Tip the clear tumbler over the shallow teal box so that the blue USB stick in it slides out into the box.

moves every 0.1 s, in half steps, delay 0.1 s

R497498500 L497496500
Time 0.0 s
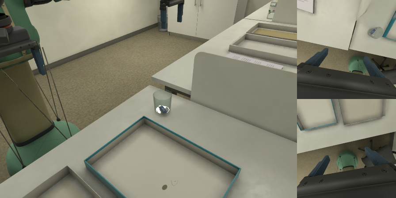C535 R412567368500600500436500423110e298526315 L522565482500600500436500423110e477525599

L491504492497500497500
L477518480494498490500
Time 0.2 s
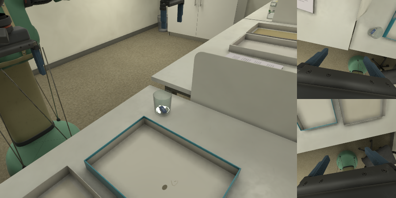C535 R412567368500600500436500423110e298526315 L522565481501600499436500423110e477526600

L466534466488496484500
L458546454485496479500
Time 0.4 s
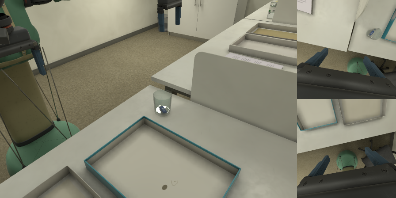C535 R412567368500600500436500423110e298526315 L518569478507600496437501422110e476527601

L450556445482496473500
L448558442481494472500
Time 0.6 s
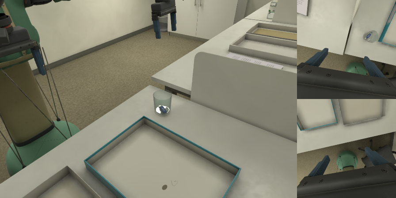C535 R412567368500600500436500423110e298526315 L513576472517598489439502421110e476529601

L446562441480494470500e507524486
L449564441481494472500e512522477
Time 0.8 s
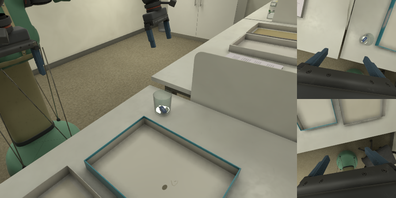C535 R412567368500600500436500423110e298526315 L507583465528594483441503419110e476532600

L452566441479496473500
L455566441478496471500
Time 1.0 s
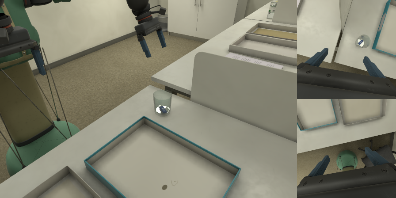C535 R412567368500600500436500423110e298527316 L502591458538589476443503418110e477535598

L459568443480494470500
L460572442480494470500
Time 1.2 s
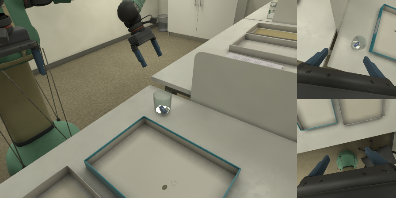C535 R412567368500600500436500423110e298527316 L498598452548583471445502417110e479539594

L466574442481494472500
L477574446481496472500
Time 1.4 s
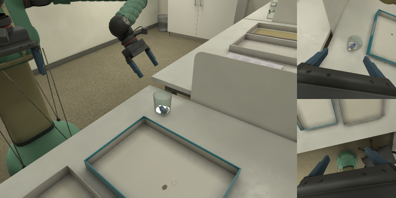C535 R412567368500600500436500423110e298527316 L495607446557575466447502415110e481546588

L488572452482496473500e510560441
L500562463485496476500e505552448
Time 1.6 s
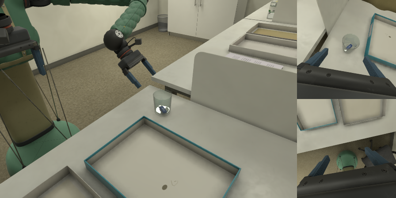C535 R412567368500600500436500423110e298526316 L493615440565566462449501414110e481552582

L508548472487496482500e503544461
L513534484491498487500
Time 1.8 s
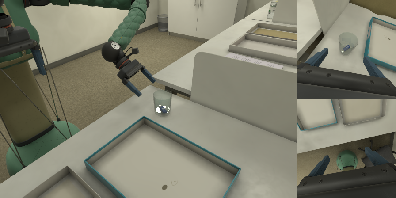C535 R412567368500600500436500423110e298526315 L494621437570560460450500413110e482557579

L508518491495498491500
L503506497
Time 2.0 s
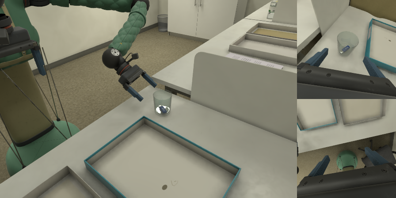C535 R412567368500600500436500423110e298526316 L495624436572556459451500413110e482559577

hold
L498496501
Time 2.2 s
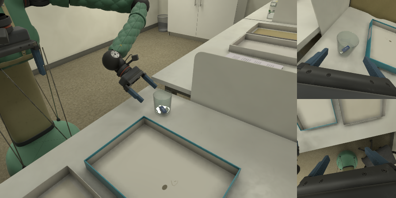C535 R412567368500600500436500423110e298526316 L495624436572556459451500413110e481560577

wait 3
L498494501
L498492501
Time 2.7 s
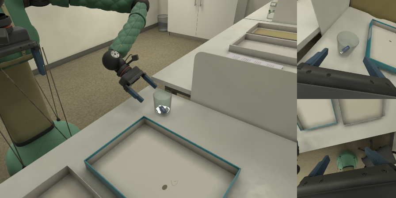C535 R412567368500600500436500423110e298526315 L495624436572556459451500413110e481560577

hold
hold
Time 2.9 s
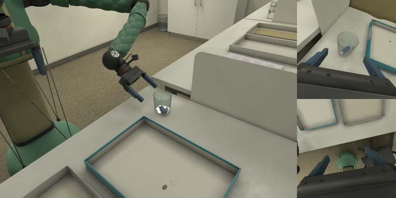C535 R412567368500600500436500423110e298526316 L496623436572556459451500413110e481559577

L500500500
L512510495
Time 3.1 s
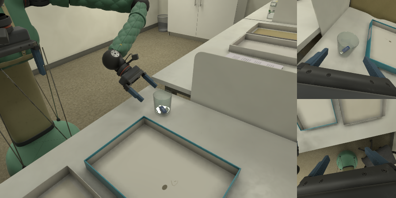C535 R412567368500600500436500423110e298526315 L496623436572556459451500413110e481559577

L528522489500502500500
L540532482
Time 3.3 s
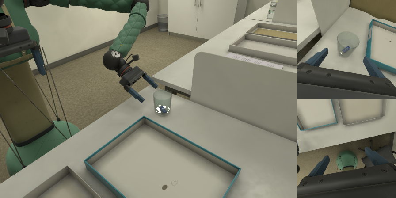C535 R412567368500600500436500423110e298526316 L498625435572556459451500413110e481560577

L544536478e505512469
L539532477
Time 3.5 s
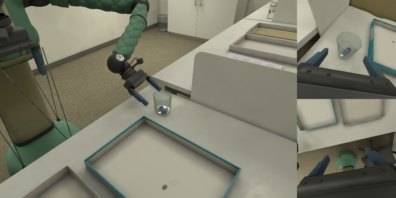C535 R412567368500600500436500423110e298526315 L503629433572556459450500413110e482562574

L533524480
L525518486
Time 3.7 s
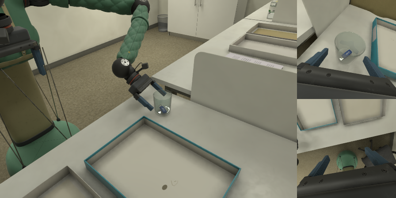C535 R412567368500600500436500423110e298526316 L507633430572556459450500413110e482563572

L518512490500500500460
L509506492500500500460
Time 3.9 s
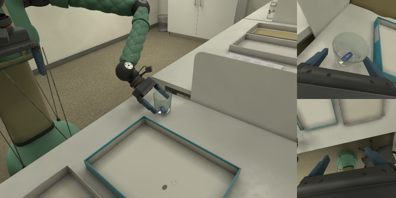C535 R412567368500600500436500423110e298526316 L510635429572556459450500413110e482564570

L505500496500500500460
L500498500500500500460
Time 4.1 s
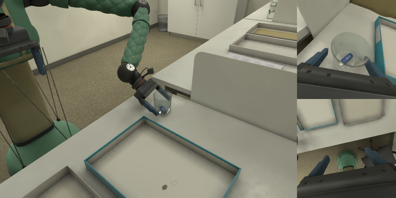C535 R412567368500600500436500423110e298526315 L511636428572556459450500413098e482564570

L498496501499500498460
L498496501499500498490
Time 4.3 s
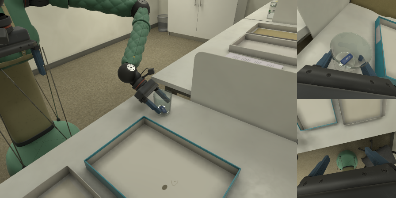C535 R412567368500600500436500423110e298526316 L511636428572556459450500413075e482564570

L498496501500500500490
L497498500500500500490
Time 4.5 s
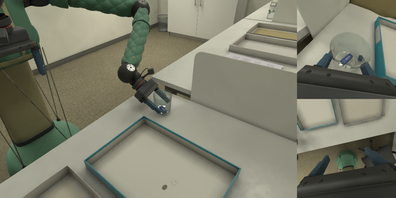C535 R412567368500600500436500423110e298526316 L511636428572556459450500413075e482564570

hold
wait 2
L498474501e505488493
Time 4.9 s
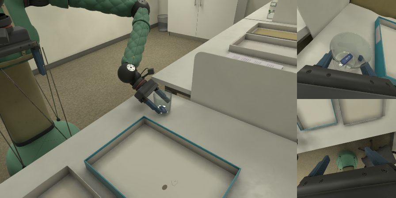C535 R412567368500600500436500423110e298526316 L511636428572556459450500413075e482564570

L497450497
L493424485
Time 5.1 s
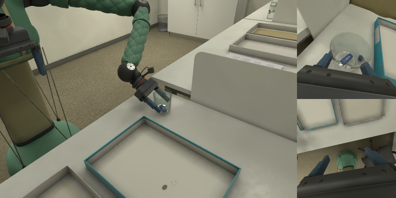C535 R412567368500600500436500423110e298526315 L511632428572556459450500413075e483562571

L485414471498500501500e511476472
L473422444497500508500e514480446
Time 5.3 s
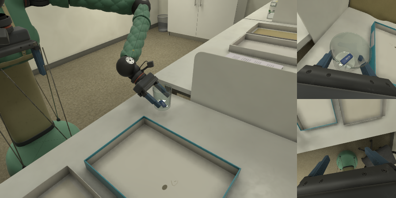C535 R412567368500600500436500423110e298526315 L510623425571556458450499413075e484558569

L462446422496500517500e514492424
L456466409492500525500e512500413
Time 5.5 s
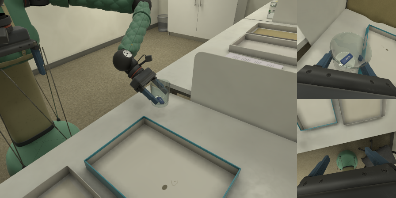C535 R412567368500600500436500423110e298526315 L506617416568560458450495413075e485557562

R497498500 L454482407491500532500e508506414
L452488404490500535500e505512414
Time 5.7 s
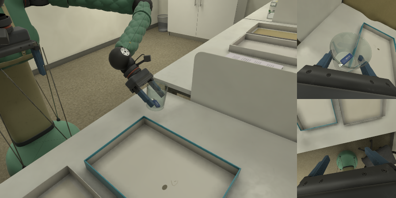C535 R412567368500600500436500423110e298526315 L501615406560566456452486413075e486557554

L450492406490500535500e501516415
L450496408489500533500e498518418
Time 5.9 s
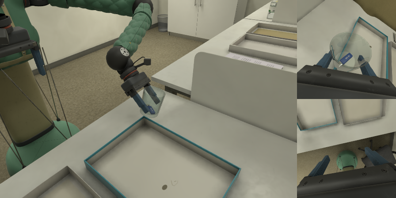C535 R412567368500600500436500423110e298526315 L496615395551572453455477414075e486558545

L452496407487500535500e494520416
R500498503 L452498407489500536500e491524416
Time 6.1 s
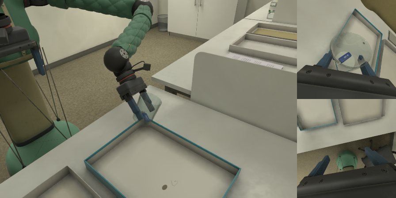C535 R411567368500600500436500423110e298526315 L491615384541577450459467415075e486560537

L453498409490500535500e488524418
L453500409490502535500e484528417
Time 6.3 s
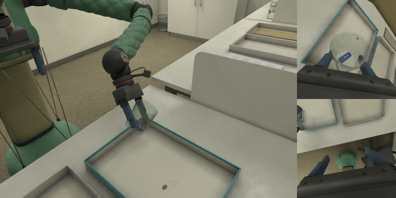C535 R412567368500600500436500423110e298526316 L485616374530580448464459416075e485562528

L453498409489500533500e481530419
R497496503 L456498419489500530500e479530423
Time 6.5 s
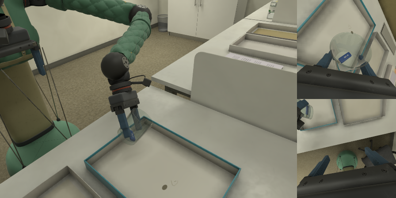C535 R412567368500600500436500423110e298526315 L480616363519581445470451418075e483565520

L463498429491500526500e478528432
L471498445493500522500e479528445
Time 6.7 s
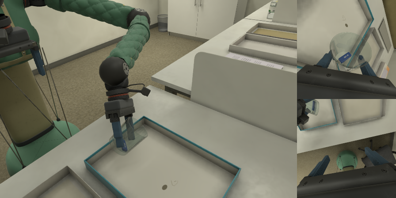C535 R411567368500600500436500423110e298526315 L476616355510581442475446420075e481567513

L476500460493500517500e482522455
L489496481497500508500
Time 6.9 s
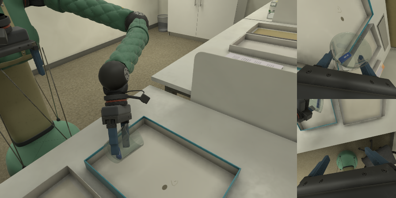C535 R411567368500600500436500423110e298526315 L473617350505580440479443421075e479569509

L497494497
L500494503
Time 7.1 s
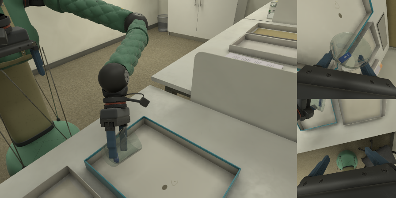C535 R411567368500600500436500423110e298526315 L473617349504580440480442421075e479569508

hold
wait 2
L501496504498500501500
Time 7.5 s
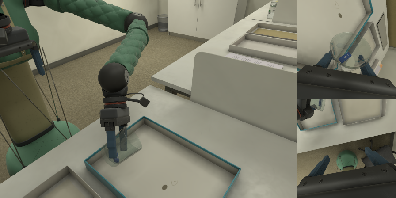C535 R411567368500600500436500423110e298526315 L473617349504580440479442421075e479569508

hold
hold
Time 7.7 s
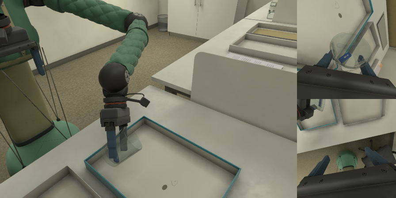C535 R411567368500600500436500423110e298526315 L473617349504580440480442421075e479569509

L498496504
hold
hold
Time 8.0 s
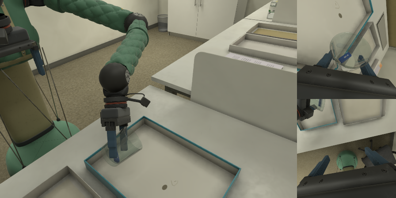C535 R411567368500600500436500423110e298526315 L473617349504580440480442421075e479569509

L500494503498500507500
L498496501496500514500
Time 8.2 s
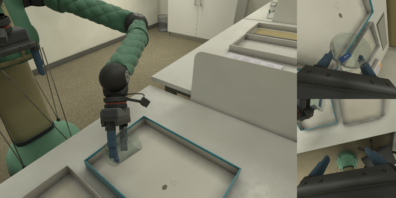C535 R411567368500600500436500423110e298526315 L473617349503580440480442421075e479570509

L498498501493500522500
L498498504491500526500
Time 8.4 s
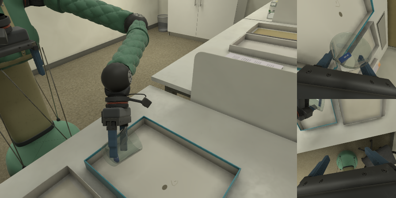C535 R411567368500600500436500423110e298526315 L473617349498579439484439422075e479572510

L501496504489500530500
L501498502489500533500
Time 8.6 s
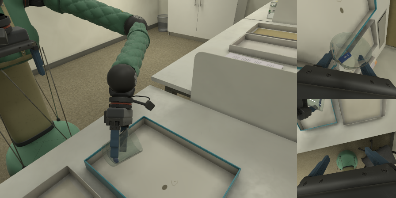C535 R411567368500600500436500423110e298526315 L473617349489576436491435424075e478575512

L501502502490500535500
L503508503490500535500
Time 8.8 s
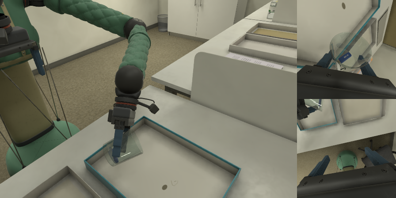C535 R411567368500600500436500423110e298526315 L473618349479572433500432427075e476580513

L505508503491500532500
L507510505491500532500e478546490
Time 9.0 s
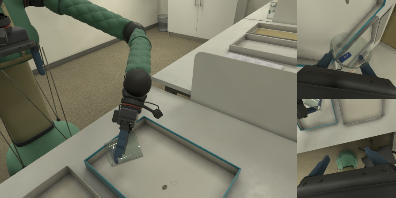C535 R411567368500600500436500423110e298526315 L474619349470566431509430429075e474585513

L507508505489500533500e475546487
L508506503489500533500
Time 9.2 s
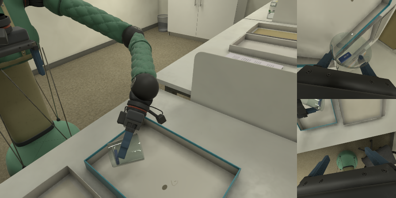C535 R411567368500600500436500423110e298526315 L474621349462559429518429432075e473589514

L510504505491500532500
L510502505492500531500
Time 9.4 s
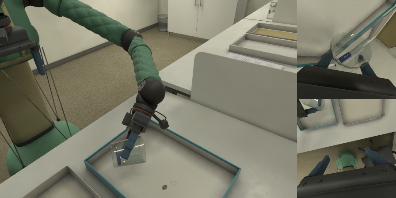C535 R411567368500600500436500423110e298526315 L475622349455551427527430434075e470594513

L510500505492500528500
L510496505491500526500
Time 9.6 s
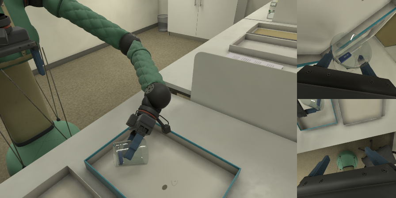C535 R411567368500600500436500423110e298526315 L477622350450544426535431436075e467598512

L510494505492500525500
L510490505492500525500
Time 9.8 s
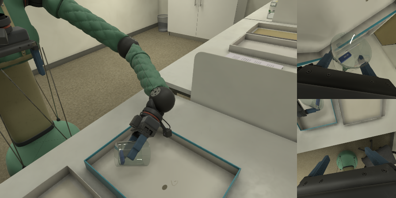C535 R411567368500600500436500423110e298526315 L478622350446536424541433438075e465601512

L510488505493498522500
L510488505494498521500
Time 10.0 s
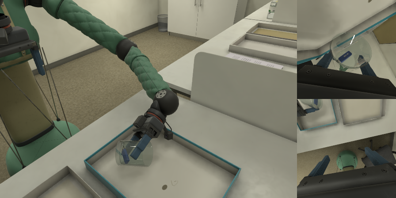C535 R411567368500600500436500423110e298526315 L479622350443529424548436440075e463603511

L507490505496500517500
L504492505496500511500
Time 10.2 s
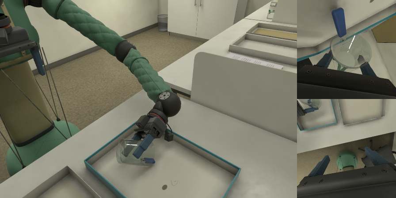C535 R411567368500600500436500423110e298526315 L480621351441524423553439441075e462605510

L503492503497500505500
hold
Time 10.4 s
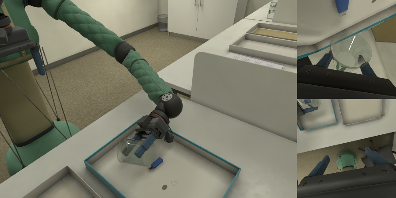C535 R411567368500600500436500423110e298526315 L481620351440521423555440442075e462606510

hold
hold
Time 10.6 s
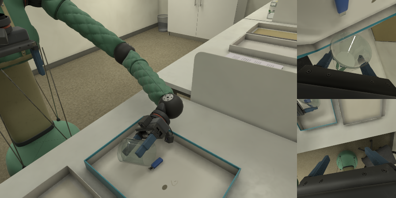C535 R411567368500600500436500423110e298526315 L481620351440520423555440442075e461606510

hold
hold
L498494501
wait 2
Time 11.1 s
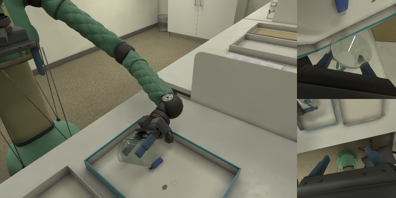C535 R411567368500600500436500423110e298526315 L481620351440520423555440442075e462606510

hold
L496498501502500493500
L491502502504502486500
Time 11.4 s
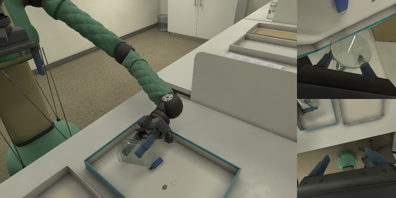C535 R411567368500600500436500423110e298526315 L480620351440521423554440442075e462605510

L489502502506502479500
L487504500508500472500e517472496
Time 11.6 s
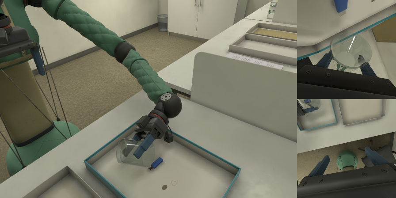C535 R411567368500600500436500423110e298526315 L479621350441526424550437440075e463603510

L486502499508500467500e523464496
L486496499510500465500
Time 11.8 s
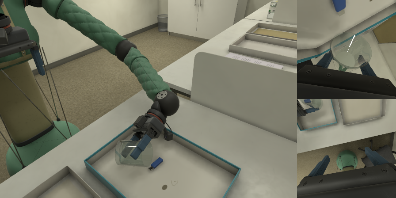C535 R411567368500600500436500423110e298526315 L478622350445536424542434438075e466599512

L486492499510500465500
L489486499510500465500
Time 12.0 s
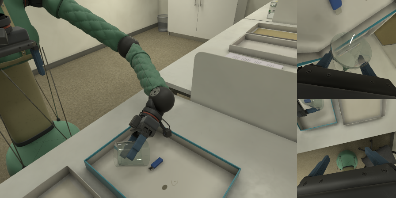C535 R411567368500600500436500423110e298526315 L476622349451546426533431436075e469595513

L490484501510500465500
L491484502510500465500
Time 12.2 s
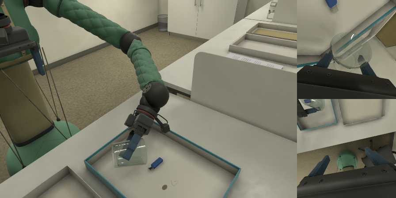C535 R411567368500600500436500423110e298526315 L475621349457555428523429433075e472589513

L491484502510500465500
L491484502510500465500
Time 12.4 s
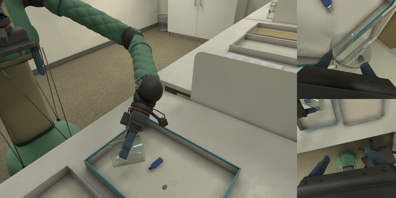C535 R411567368500600500436500423110e298526315 L474620349465562430514429430075e475584513

L495486504510500465500
L498486507510500465500e513456481
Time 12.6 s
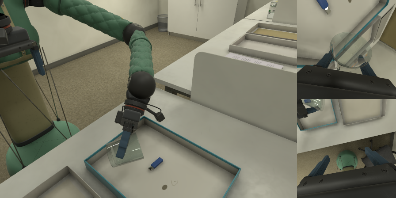C535 R411567368500600500436500423110e298526315 L473619349474569432504431428075e477579513

L501486510510500465500e513454481
L504488517510500465500
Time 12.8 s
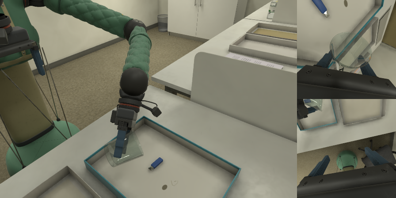C535 R411567368500600500436500423110e298526315 L473618349484574435495434425075e479573512

L509490529510500465500
L517490538511500464500
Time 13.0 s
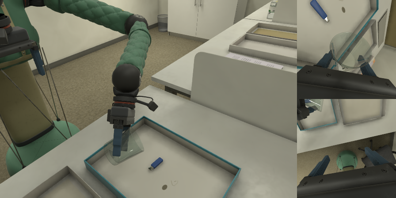C535 R411567368500600500436500423110e298526315 L474617352495578438486438423075e480569513

L523492551510500465500
L528490563510500465500
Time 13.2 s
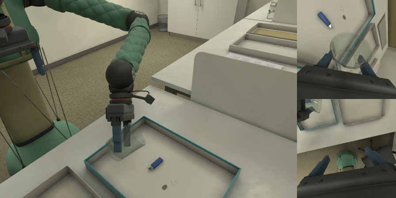C535 R411567368500600500436500423110e298526315 L476617356506581441478443421075e482566516

L534492576510500465500e514476541
L539492582510500465500e514476546
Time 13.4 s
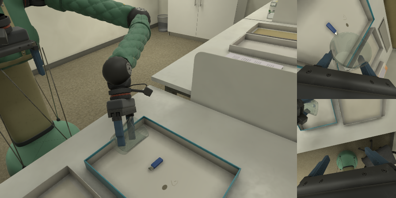C535 R411567368500600500436500423110e298526315 L480616363517581444471450419075e484563522

L543492587510500465500e512480553
L543494593510500465500e509484556
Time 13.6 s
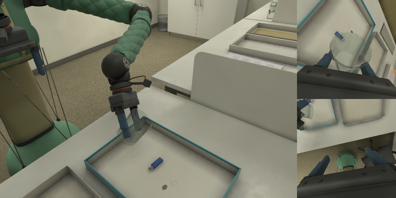C535 R411567368500600500436500423110e298526315 L485616372528580447464457417075e485560529

L544494597510500465500e507486560
L545494596510500465500e504490560
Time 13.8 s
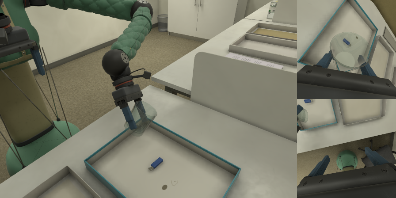C535 R411567368500600500436500423110e298526315 L490615383539577450459465416075e486558537

L545498596511500467500e502490564
L544500597510500465500e499492564
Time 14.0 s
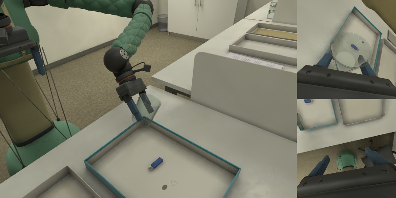C535 R412567368500600500436500423110e298526315 L495615393549573452455474415075e487556545

L545502598511500464500e496498566
L543504595510500465500e494502563
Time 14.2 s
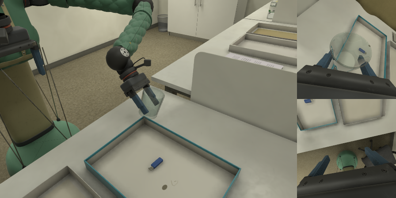C535 R412567368500600500436500423110e298526315 L500616404558568455452484414075e486555554

L543514595508500469500e491504563
L540528589506498476500e490508559
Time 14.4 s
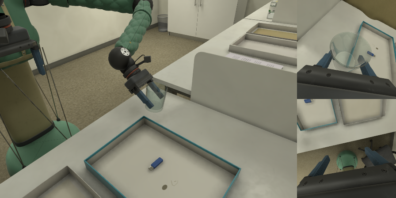C535 R412567368500600500436500423110e298526315 L505617414566561457450493413075e485555563

L529546567504498486500
L517560544
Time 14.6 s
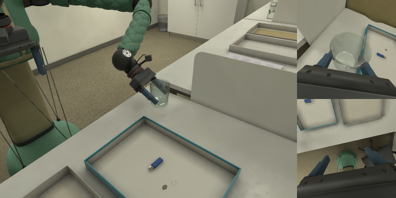C535 R412567369500600500436500423110e298526315 L510621424571557459451499413075e484556568

L507560523
L499550508e497524490
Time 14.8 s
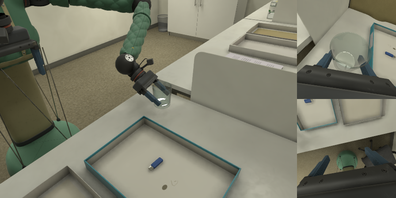C535 R412567369500600500436500423110e298526316 L512628428572556459451500413075e483560570

L497532500e500516482
L497520500e500514484
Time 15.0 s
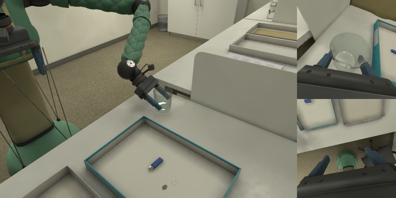C535 R412567368500600500436500423110e298526315 L512634428572556459451500413075e483561569

L496508501
hold
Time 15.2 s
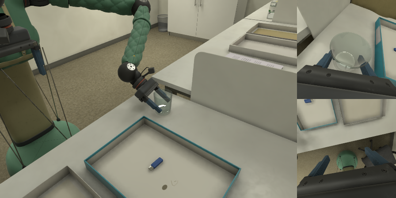C535 R412567368500600500436500423110e298526315 L512636428572556459451500413075e483562569

hold
hold
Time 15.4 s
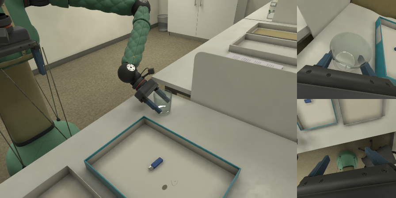C535 R412567368500600500436500423110e298526315 L512636428572557459451500413075e483562569

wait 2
L499494498
hold
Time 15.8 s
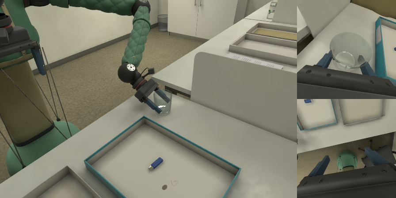C535 R412567368500600500436500423110e298526315 L512636428572557459451500413075e483562569

L497496500
L497496500
hold
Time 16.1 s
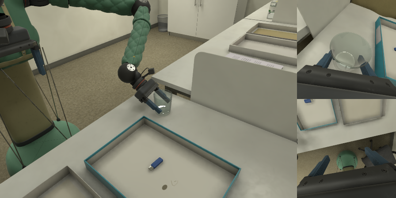C535 R412567368500600500436500423110e298526315 L512636428572557459451500413075e483562569

L497496500500500500535
hold
hold
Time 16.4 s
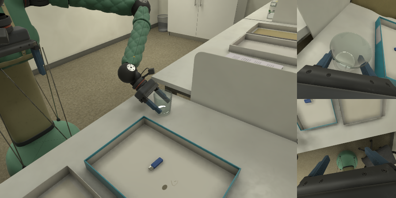C535 R412567368500600500436500423110e298526316 L512636428572557459451500413075e483562569

hold
hold
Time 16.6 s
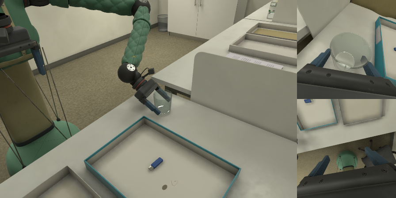C535 R412567368500600500436500423110e298526315 L511636428572557459451500413110e483562569

hold
L497496503
L485486507500502497500
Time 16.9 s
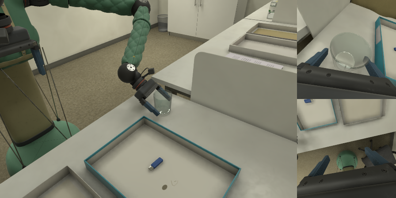C535 R412567368500600500436500423110e298526316 L511636428572557459451500413110e483562569

L471472515
L459458522
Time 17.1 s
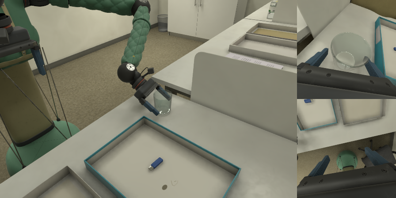C535 R412567368500600500436500423110e298526315 L510635429572556459450500413110e482561571

L451446526e500482518
L448436529e501474520
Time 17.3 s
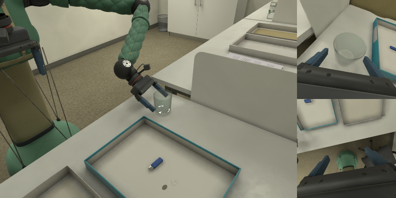C535 R412567369500600500436500423110e298526315 L505630432572556459450500413110e482559574

L448430526e500476518
L454432524e500478516
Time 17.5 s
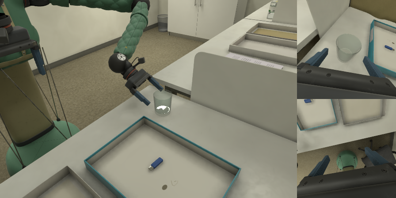C535 R412567369500600500436500423110e298526315 L499623435572556459450500413110e482556578

L460438521e500480513
L469450516e501486510
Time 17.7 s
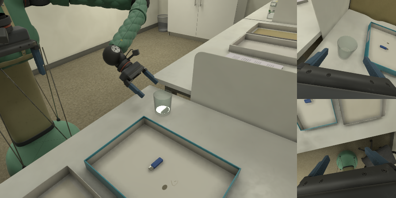C535 R412567368500600500436500423110e298526315 L494615437572556459450500413110e482553580

L478458511e501488504
L487476506
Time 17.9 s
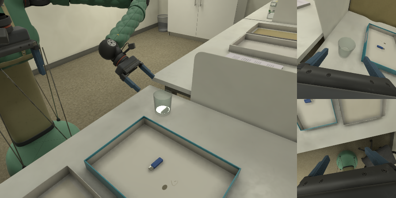C535 R412567368500600500436500423110e298526316 L492610439572556459450500413110e482552582

hold
hold
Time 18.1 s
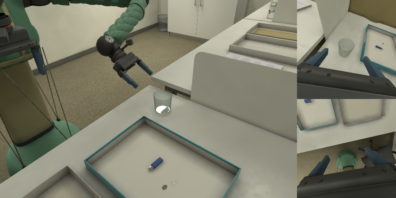C535 R412567369500600500436500423110e298526315 L491609440572556459450500413110e482551582

hold
hold
hold
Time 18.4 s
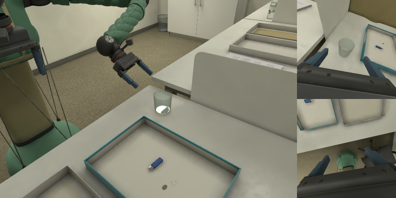C535 R412567369500600500436500423110e298526315 L491609440572556459450500413110e482551582

hold
L498496501
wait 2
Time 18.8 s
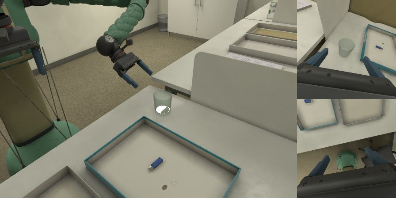C535 R412567368500600500436500423110e298526316 L491609440572556459450500413110e482551582

hold
hold
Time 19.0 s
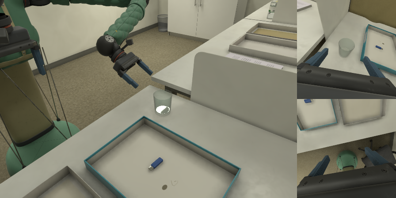C535 R412567368500600500436500423110e298526316 L491609440572556459450500413110e482551582

hold
hold
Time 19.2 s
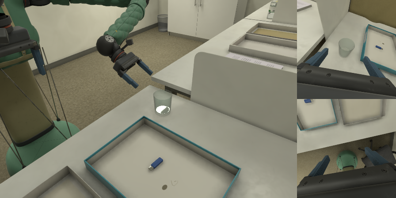C535 R412567368500600500436500423110e298526315 L491609440572556459450500413110e482551582

hold
hold
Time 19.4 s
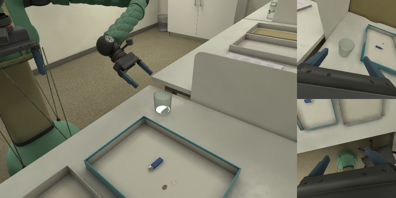C535 R412567368500600500436500423110e298526315 L491609440572556459450500413110e482551582

done
